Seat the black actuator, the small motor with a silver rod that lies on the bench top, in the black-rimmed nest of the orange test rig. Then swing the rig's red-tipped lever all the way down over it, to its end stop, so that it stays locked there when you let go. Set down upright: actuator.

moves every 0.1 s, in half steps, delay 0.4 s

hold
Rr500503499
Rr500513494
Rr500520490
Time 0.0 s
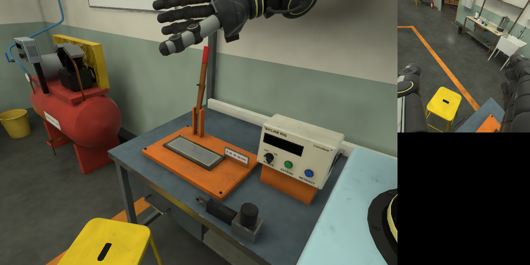C531 R484521386404527491485480597152t500408676i530590678m500590678r470590678e551407326

Rr500528482
Rr500522485
Rr500515489
Rr500508494
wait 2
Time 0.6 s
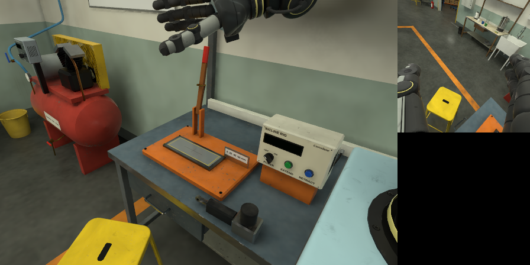C531 R484521386404527491485480597152t500408676i530590678m500590678r470613666e551407326

R504500499502500498500t500504500i500497500m500497500
R508502501505502493500t500507500i500493500m500493500
R518506501510502482500t500510500i500490500m500490500
R528512500516504471500t500511500i500489500m500489500
R535514501519506465500t500510499i500490499m500490499
R538514501521506463500t500508499i500490499m500490499
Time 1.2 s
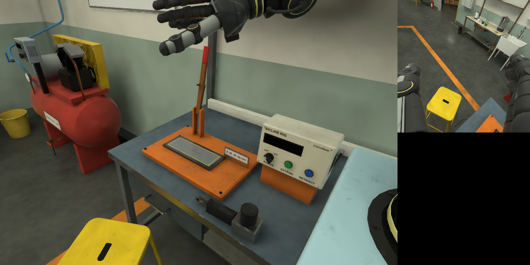C531 R484521386404528491485480597152t500408676i530590678m500590678r470625657e551407326

R539516503521504463500t500506500i500490500m500490500
R537518503521504463500t500506500i500496500m500496500
R537520503519506461500t500507500i500496500m500496500
R537520503519506461500t500502501i500494501m500494501r500498502
R537522503521506461500t500497500i500499500m500499500r500499500
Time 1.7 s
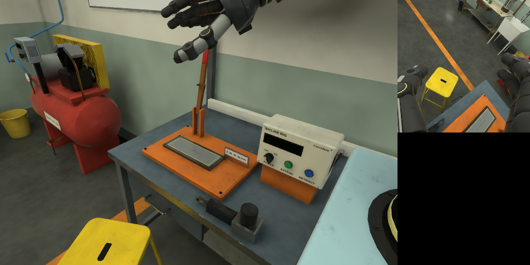C531 R491525387413550499482471594126t500423676i530573678m500573678r470625657e552402312

R537526505521506461500t500499500
R537530505519504461500t500502500i500501500m500501500r500501499
R537534505519504461500t500511500i500493500m500493500r500501499
R540538509519504461500t500503499i500501500m500501500r500505496
R542544508518504459500t500505500i500498500m500498500r500503497
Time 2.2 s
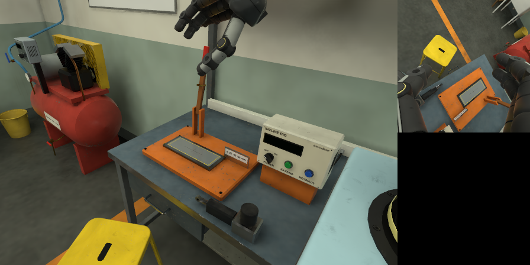C531 R501530388434574513475462589114t500428677i530565679m500565679r470624658e554398297

R542554510519504461500t500498500i500504500m500504500r500505496
R540562515517504461500t500498500
R543574516515502464500
R543590522515500466500r500501499
R541594520512498472500
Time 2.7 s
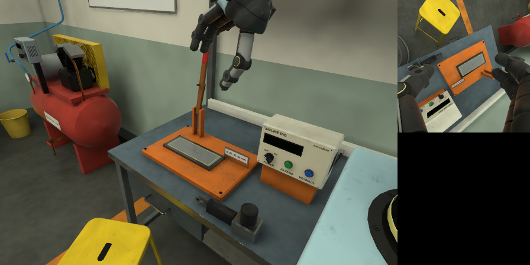C531 R512540390461588527465459584108t500433676i530564678m500564678r470621660e554398290

R535584517507496481500
R528570514505496489500
R526562511503496492500
R522558511501496494500
R516556510499496496500e522526572
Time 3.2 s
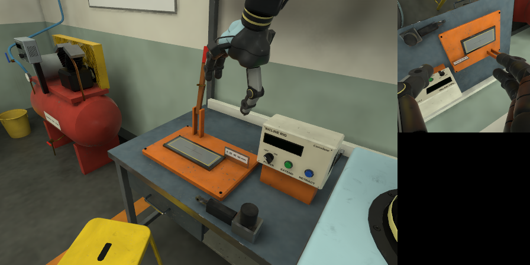C531 R524561395489591540452460578112t500431676i530566678m500566678r470625657e546401308

R517552508498496498500e534528572
R519550507498494500500e536528568
R515550508498492502500e540530569
R515558508497492505500e551538576
R518564510495492505500e566546580
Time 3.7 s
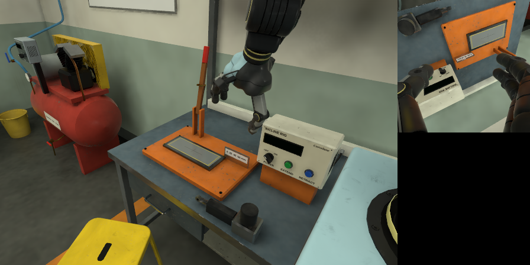C531 R529575398493591540447462576112t500431676i530566678m500566678r470625657e547406323

R519568509493492507500e576554580
R521568505491490509500
R522570501490488512500
R524572501490486512500
R526572496488486514500
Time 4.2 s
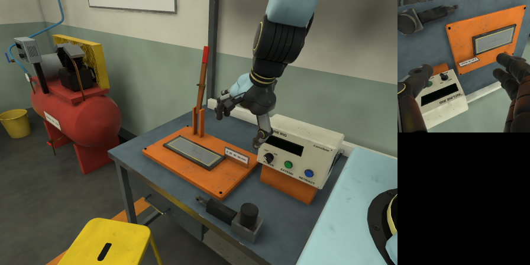C531 R534589400489592537443464574112t500431676i530566678m500566678r470625657e558415341

R527568490484486516500
R528566484482486517500
R533564477482484519500
R536564467478482519500
R544562455475482522500
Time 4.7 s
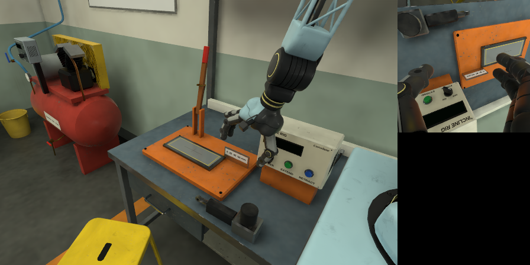C531 R539607400477594527438465571112t500431676i530566678m500566678r470625657e582432359

R549558443473482522500
R547550433473482520500
R538538436474484516500
R525528446480486513500
R513520464485490508500
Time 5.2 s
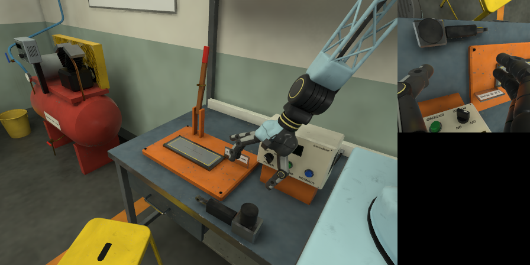C531 R548625391458591503433467567112t500431676i530566678m500566678r470625657e622460363

R507512477490494503500
hold
R499500496498500500500
hold
hold
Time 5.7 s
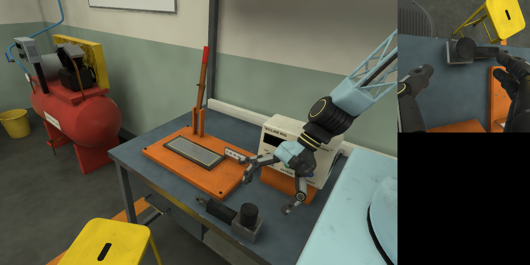C531 R554632378449584483429470564112t500431676i530566678m500566678r470625657e636472359

R492514497t500503500i500499500m500499500
R483530494t500507500i500495500m500495500
R472554488t500510500i500492500m500492500
R464568485t500510500i500489500m500489500
R461566483t500508500i500489500m500489500
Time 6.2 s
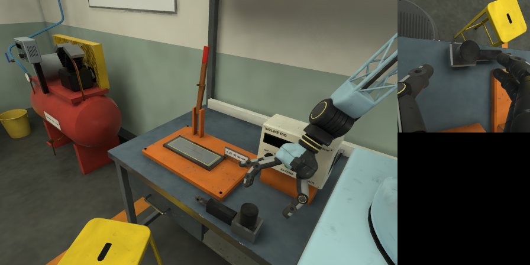C531 R555633377449584481429471564112t500431676i530566678m500566678r470625657e636474360

R470552488i500489500m500489500
R481534493t500505500i500489500m500489500
R487522494t500506500i500488500m500488500
R494510497t500507500i500488500m500488500
Rt500508500i500488500m500488500
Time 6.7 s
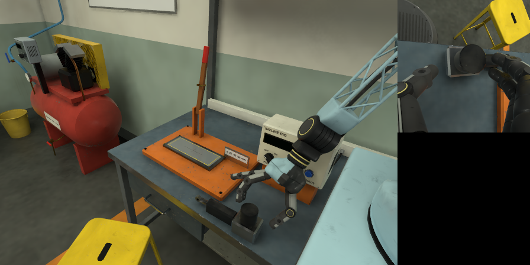C531 R547646374448583481429471564091t500441676i530556678m500556678r470625657e633486368

Rt500510500i500501500m500499500
Rt500511499
Rt500503499i500495499m500496499
Rt500511498i500485497m500486497r500496504
Rt500519496i500477495m500478495r500493506
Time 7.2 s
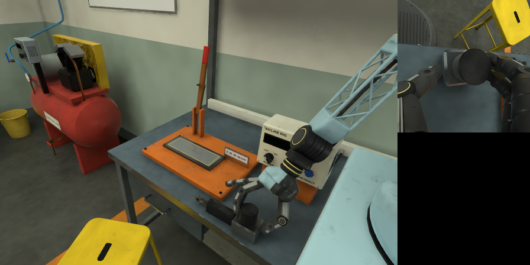C531 R544651373448584481429471564068t500449676i530542679m500541679r470625657e631491372

Rt500523495i500477495m500477495r500493506
Rt500525495i500477495m500478495r500492506
Ri500478495r500492506
Rr500492506
Rr500492505
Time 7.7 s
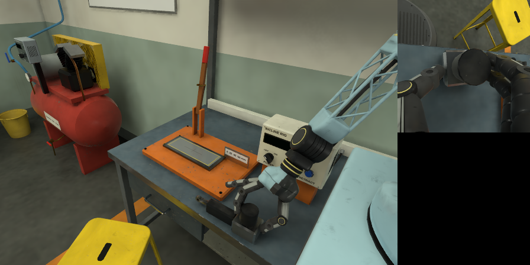C531 R544651373449584481429471564062t500453676i530540678m500539678r470622660e631490372

Rr500492505
Rr500493504
Rr500492504
R502492500
R502484500r500494503
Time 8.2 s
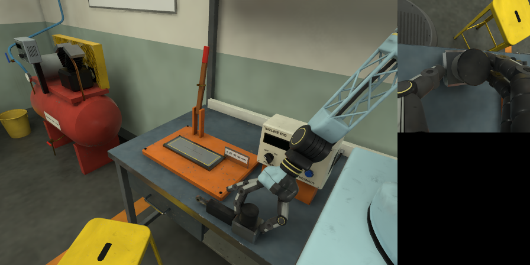C531 R544651373449584481429472565061t500453676i530539678m500538678r470610668e630490372

R498468500i500479495r500494503
R497452505
R492436513
R487420520501504504500
R474416534501520504500
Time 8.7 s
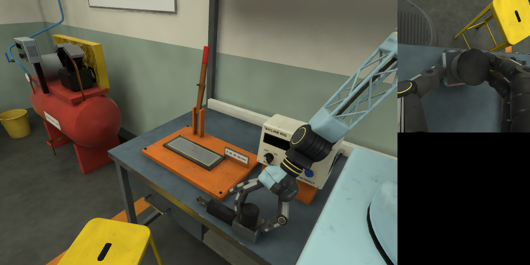C531 R544651373449584481429472565061t500453676i530539678m500538678r470600674e630489372

R466424545503536504500
R459444552503546506500
R459460552503550506500
R461472550501550506500
R460476548503548504500
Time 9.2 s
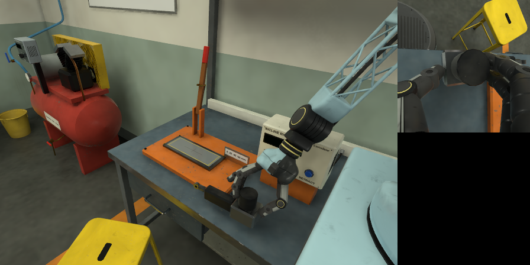C531 R540634379449585485435473571061t500453676i530538678m500538678r470595676e626472367

R462482546503548504500
R464484543503550504500
R467486541505550503500
R467486541505550503500e508536511
R467488539505548503500e506540515
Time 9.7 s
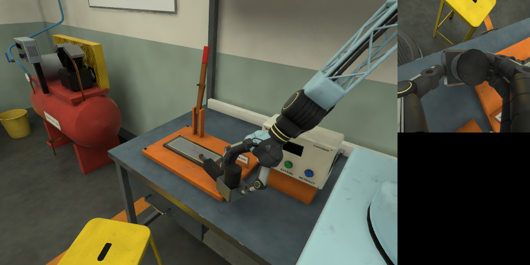C531 R531626391447585505466473590061t500453676i530538678m500538678r470595676e624469367

R469490539505548503500e497542519
R469490539506548501500e489540522
R467488539504548501500e482540527
R467488539504548501500e474540530
R469490539504550501500e464540533
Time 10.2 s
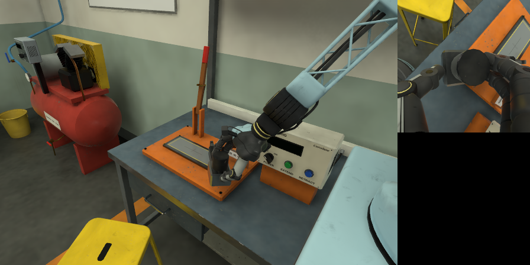C531 R522624402454584527507473596061t500453676i530538678m500538678r470595676e621472371

R467492535504550499500e456540534
R467490537506548499500e448536536
R467490537506548499500
R467490541506548499500
R467492539504548499500
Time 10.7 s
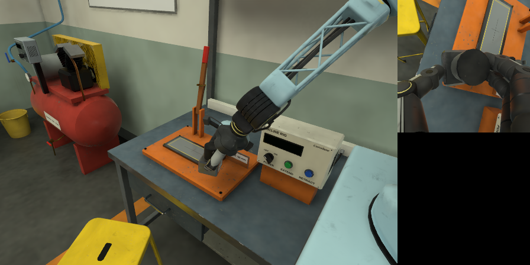C531 R515623413469584544547474584061t500453676i530538678m500537678r470595676e614479379

R467492539504548497500e432534534
R467492539504548497500e430536532
R465492541504550497500e426534531
R465492541504550497500e421530527
R465492541504548497500e418528524
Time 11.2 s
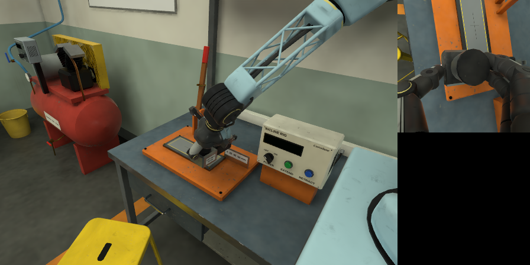C531 R507623424490585552578474557061t500453676i530538678m500537678r470595676e600486388

R466492543504548497500
R464492545504548497500
R464492545503548495500
R464494547501548496500
R463494550501548496500e423546513
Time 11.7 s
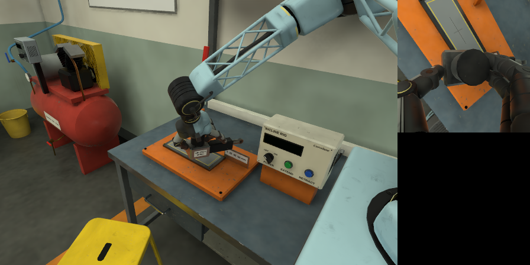C531 R500622434513585551595474518061t500453676i530538678m500537678r470595676e583495395

R463496554501548496500e420546509
R463500556501548496500
R462500560504546497500
R462502560502544498500
R464506562501540496500
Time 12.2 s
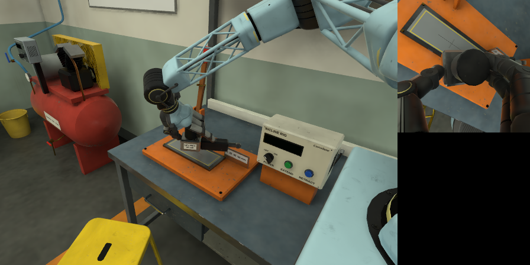C531 R491622447534585540594474477061t500453676i530538678m500537678r470595676e565504399

R466512561501534496500
R468516561501526496500
R474518558502518498500
R481520553502508498500
R488522544
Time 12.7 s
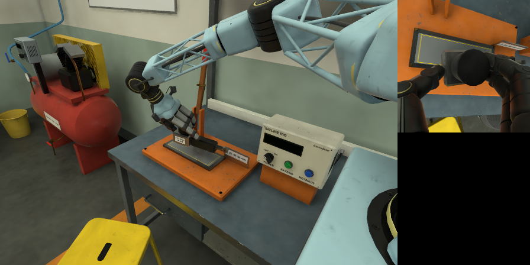C531 R483625462547585523576473441061t500453676i530538678m500538678r470595676e544517400

R494516531
R497508519
R501498508501498496500
hold
R500492498
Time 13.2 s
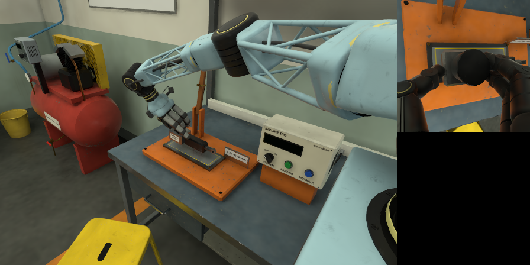C531 R477632477550585515566473430061t500453676i530538678m500537678r470595676e523533395

hold
R500492498499500494500
hold
R500496498497500494500
R500500500
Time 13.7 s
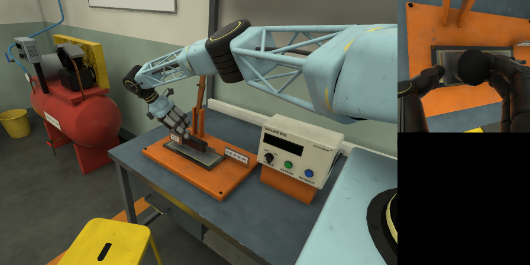C531 R477634479550585516567474431061t500453676i530538678m500537678r470595676e522533395

R500506500495500495500
R500510502495502495500
R500512502495502495500
R502514502495502497500
R502512500
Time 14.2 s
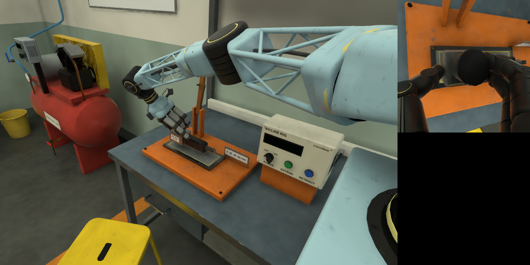C531 R477634479551584516567472431061t500453676i530538678m500537678r470595676e520535394

R502508500
R500506498
R500504498
R500500498
R500502498
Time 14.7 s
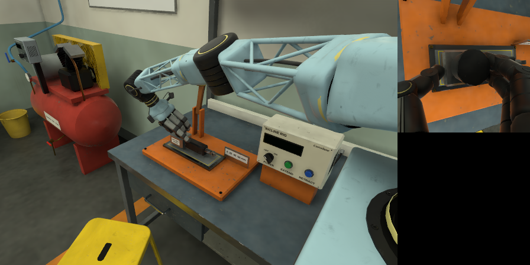C531 R477639480552584512565470431061t500453676i530538678m500537678r470595676e515541392

hold
hold
R502506498498500498500t500518497i500486497m500485497
R502504498t500505499i500496499m500496499
R502504498498500498500t500499500i500501500m500501500
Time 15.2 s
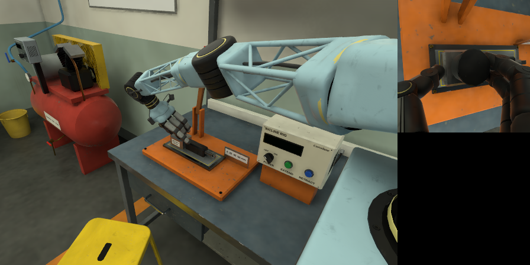C531 R477641480552584513565470430061t500453676i530538678m500538678r470595676e514542391

R500504498
Rt500499500
Rt500499500i500501500m500501500
Rt500497500i500503500m500503500
R500498498t500493500i500509500m500510500r500511494
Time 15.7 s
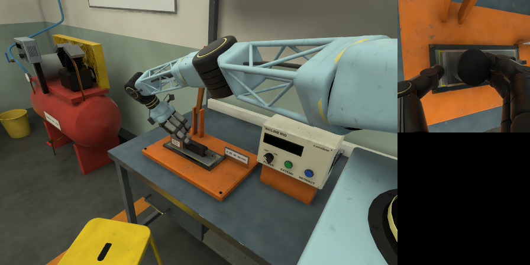C531 R477641480552585513566471430064t500452676i530540678m500539678r470595676e515542391

R496492499t500492500i500510500r500517491
R490480497t500495500i500506500r500517490
R481458497t500499500r500516489
R475436497t500503500m500501500r500513490
R478414499502498502500t500504500r500511491
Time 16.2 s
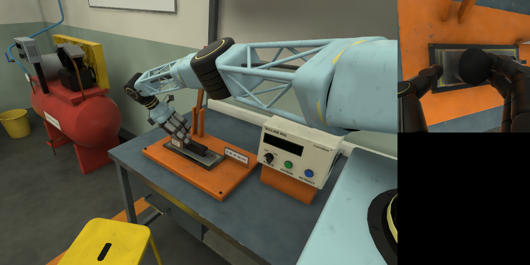C531 R477642480552584512565470431071t500448676i530544678m500543678r470597676e514543391

R484402502504498501500t500504500
R497394510506498503500r500504497
R504396514507498505500
R515396518509496505500e559426518
R523398519509494505500
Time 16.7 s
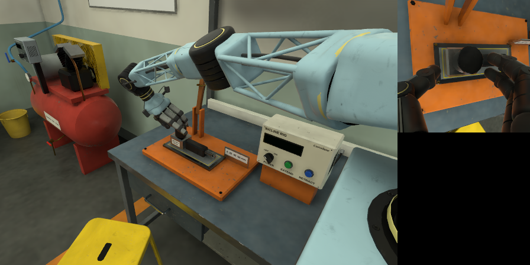C531 R473629479552584513566470431080t500446676i530550678m500549678r470621660e514535392

R530400524511496505500
R534402526511496507500
R536404529511494507500
R541406531511494507500
R543408532511496507500
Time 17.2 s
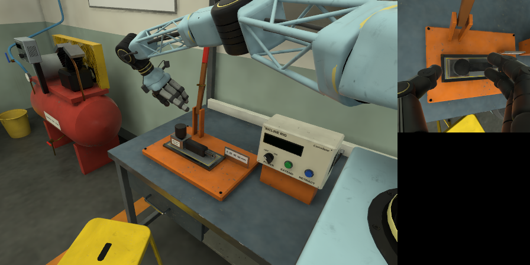C531 R474603483549585522569478431078t500448676i530550678m500549678r470625657e527515397

R543410534511496507500
R544410540511494507500
R546412542509494505500e548458493
R547418546509496505500
R547424550507498505500
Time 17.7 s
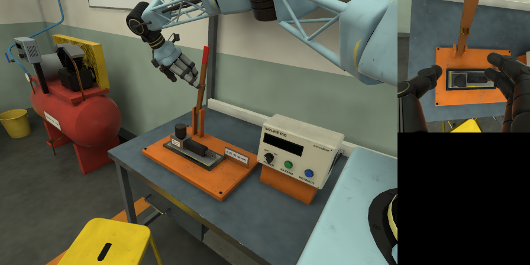C531 R484579491543584532573489433078t500448676i530550678m500549678r470625657e542497397

R543436546505498503500
R534450540504498501500
R522470527
R515482518
R507492507
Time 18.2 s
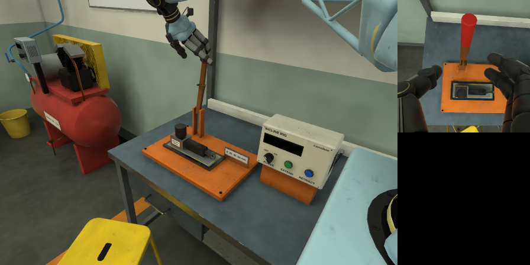C531 R497555503537583541576498435078t500448676i530550678m500549678r470625657e554485395

hold
hold
R505508503t500502500i500498500m500498500
R509516509t500505500i500495500m500495500
R516530516t500509500i500491500m500491500
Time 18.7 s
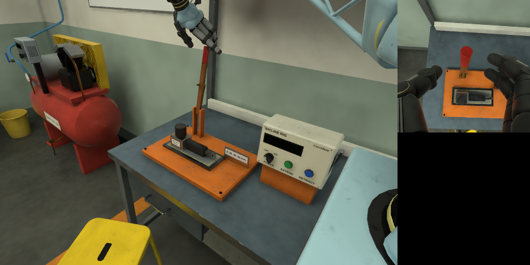C531 R501550509536583542577499436078t500448676i530550678m500549678r470625657e554484395

R519538522500500502500t500511500i500489500m500489500
R519540520t500512500i500488500m500488500
R516530516t500512500i500488500m500488500
R510520511t500512500i500488500m500488500
R505512505502500500500t500512500i500488500m500488500
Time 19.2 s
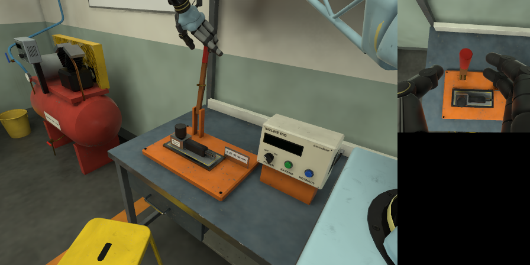C531 R503554511536583542577499436067t500453676i530544678m500544678r470625657e555488396

R502506502t500512500i500488500m500488500
R502500500t500512500i500488500m500488500
Rt500512500i500494500m500494500
Rt500505500i500494499m500500499
Rt500504498m500494497
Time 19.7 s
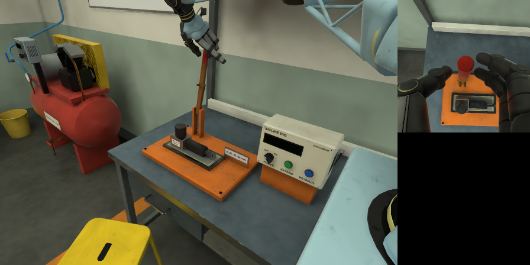C531 R506560514536583543577500436037t500468676i530528679m500528678r470625657e556491397

Rt500511495i500490496m500485495r500497503
Rt500519491i500485493m500478492r500493506
Rt500522490i500484493m500477492r500492507
Rt500522490m500477491r500492506
Ri500487495r500492506
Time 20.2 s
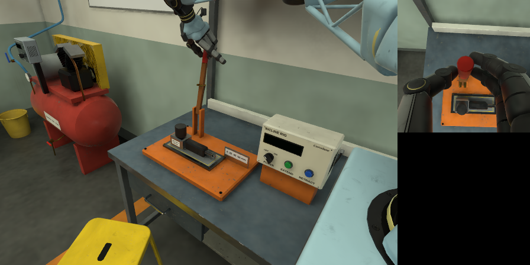C531 R507560514536583543577500436021t500478676i530517678m500523679r470625657e556491397

Rr500492506
Rr500492505
Rr500492505
hold
Rr500494503
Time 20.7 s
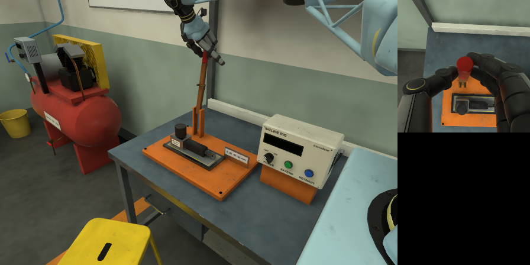C531 R507560514536583543576500435018t500479675i530512676m500521678r470614665e556491397

hold
Ri500488495r500495503
Rr500495503
hold
R498496498
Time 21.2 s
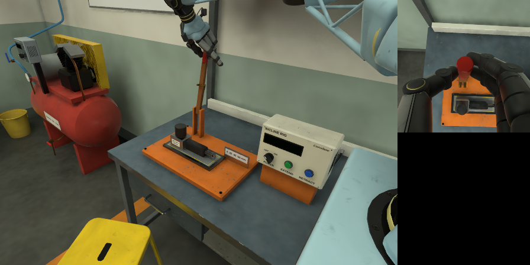C531 R507560514536583543576500435018t500479675i530512676m500521678r470603672e556491397

hold
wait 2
R495496493
R488494484502498498500
R475492469
R463492455503500495500
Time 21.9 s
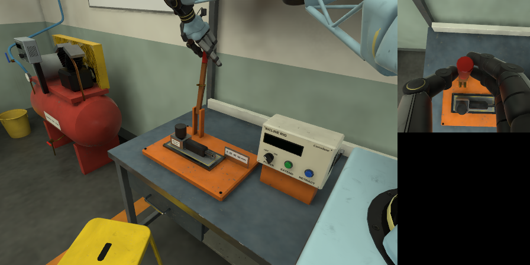C531 R507560514536583543576500435018t500479675i530512676m500521678r470598676e556491397

R446496435505500495500e497478494
R434500420507500495500i500491496m500477491r500500499e493476493
R431510415507500495500e485480494
R432518417507500493500i500496498m500476491e475486493
R434528416505500493500r500498501
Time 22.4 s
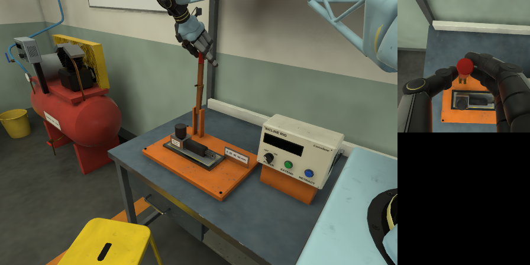C531 R501559507538581544576500435018t500480675i530510676m500521678r470598676e556488396

R436536418505500493500t500521490i500499500m500475490
R439544422505500495500
R441552423505500495500
R443560427505500495500t500520491i500495497m500476490r500499500e452524503
R446566431505502493500e450536503
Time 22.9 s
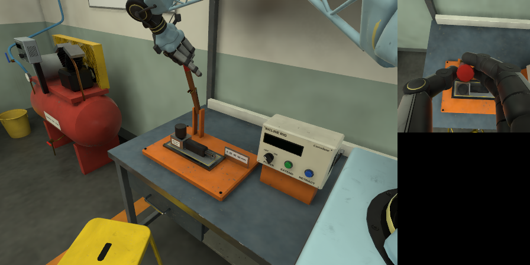C531 R484564487541576550577500436017t500481675i530505674m500521679r470597675e552483394

R451574436505502495500
R453580440505500495500
R460586445507500495500i500500501m500476490
R463590451507500495500t500520491i500500501m500475490
R468598456505500495500e450568501
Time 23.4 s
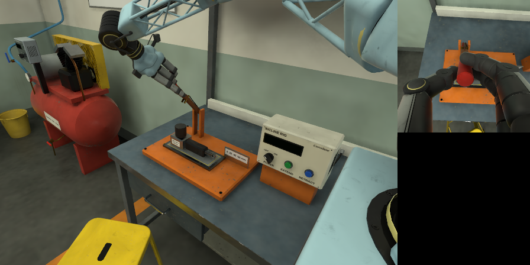C531 R469579470546571554577500436016t500481675i530501671m500521679r470594676e540488395

R475598463505500495500
R480596471505500495500
R487586478505500495500
R492576485504500497500i500503502
R495566491502500498500t500519491i500505503m500476490
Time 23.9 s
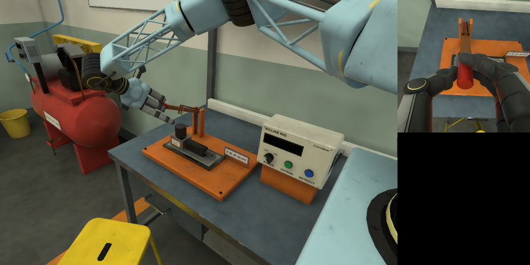C531 R459604458549564559577500436015t500481675i530499671m500520679r470594676e524505395

R497554494502498500500t500519492i500506504
R499542496500498500500m500477491
R501528496i500507505m500476490
R502518498498500502500
R502510498
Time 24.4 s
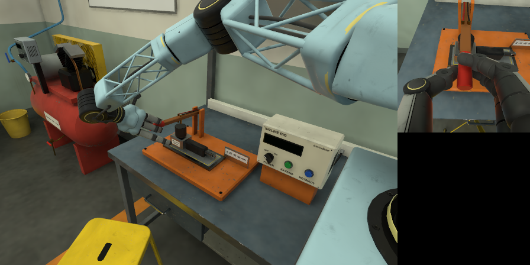C531 R457621455552559561576500435016t500481675i530498669m500521679r470594676e516515393

Rt500518492i500509506m500477491
Ri500510507m500478491
R502502500t500517493i500511507
Rt500513495i500508506m500483494
R502500500t500504498i500503501m500494498
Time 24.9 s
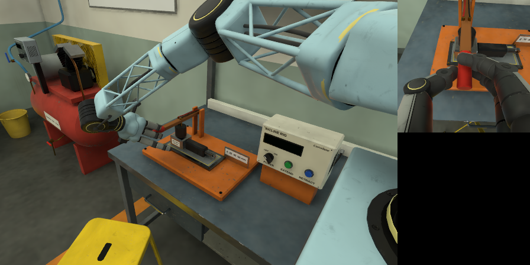C531 R456626454552558563577500436017t500480676i530497669m500521679r470594676e513520393

R502498500t500499500i500501500m500500499
Rm500501500
hold
Rt500500499i500502501m500501500
Rt500498500i500504501m500503500
Rt500493500i500514504m500506499r500510495
R500498498t500489499i500523506m500507498r500517491
R497496494t500487499i500522506m500508498r500517491
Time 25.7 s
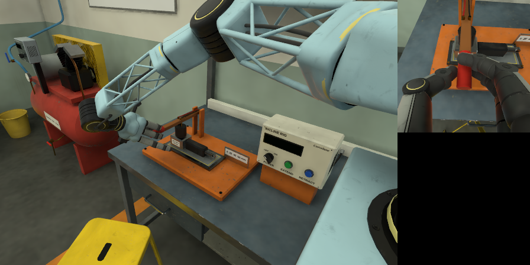C531 R456626454552559562577500436021t500478676i530498669m500523680r470594676e514520393

R492494487t500488500i500530506m500509499r500516490
R483480478t500488500i500522503m500510500r500514489e492492497
R473466467t500489501i500519502m500511501r500512491e487488496
R464450457t500488500i500514500m500511500
R456436448t500488500i500512500m500512500r500504497
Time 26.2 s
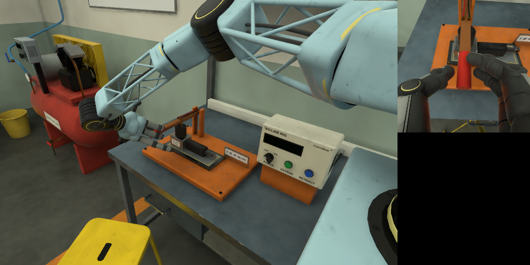C531 R456626454552559562577500436037t500469675i530517675m500529678r470608669e514520393

R454426446t500487500i500512500m500512500r500501499
R459426449t500487500i500512500m500512500
R468432460t500487500i500512500m500512500
R475444469t500487500i500512500m500512500
R483462480t500487500i500512500m500512500
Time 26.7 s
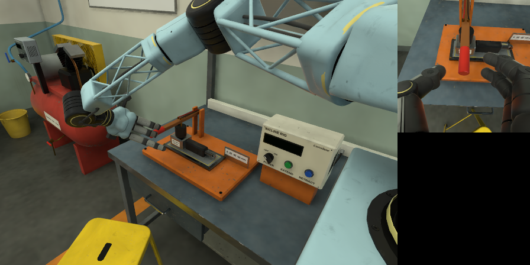C531 R449616445551559562577500436068t500453676i530544678m500545678r470624657e511514391

R490478487t500487500i500512500m500512500e487482492
R497488496t500487500i500512500m500512500e493486495
Rt500488500i500512500m500511500e494492497
Rt500488500i500512500m500511500
Rt500488500i500511500m500511500
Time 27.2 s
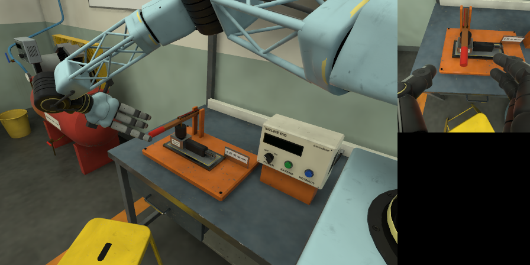C531 R441601435551559562577500436104t500435676i530562678m500563679r470624657e507504388

Rt500488500i500511500m500512500
Rt500490499i500508500m500510499
Ri500506500
R502502500t500497500i500503500
Rm500501500
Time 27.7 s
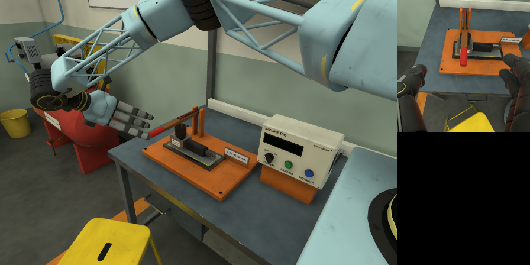C531 R440599435552559562577500436140t500417676i530581678m500581679r470624657e506502388

hold
hold
hold
hold
hold
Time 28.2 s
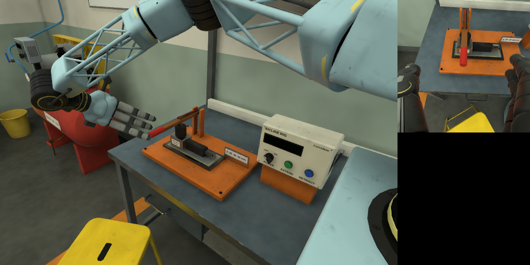C531 R441599435552559562577500436152t500407676i530590678m500590678r470624657e506502388

hold
hold
hold
hold
hold
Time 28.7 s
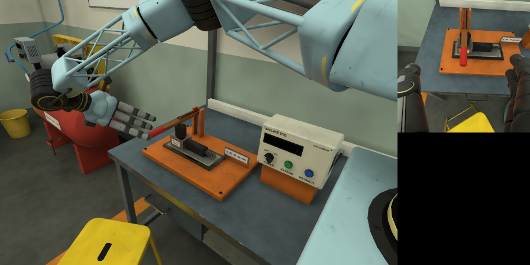C531 R441599435552559562577500436152t500407676i530590678m500591678r470624657e506502388

hold
hold
hold
hold
hold
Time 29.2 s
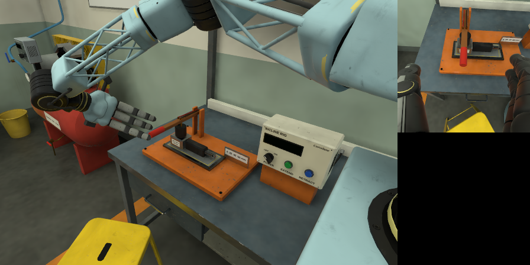C531 R441599435552559562577500436152t500407676i530590678m500591678r470624657e506502388

done
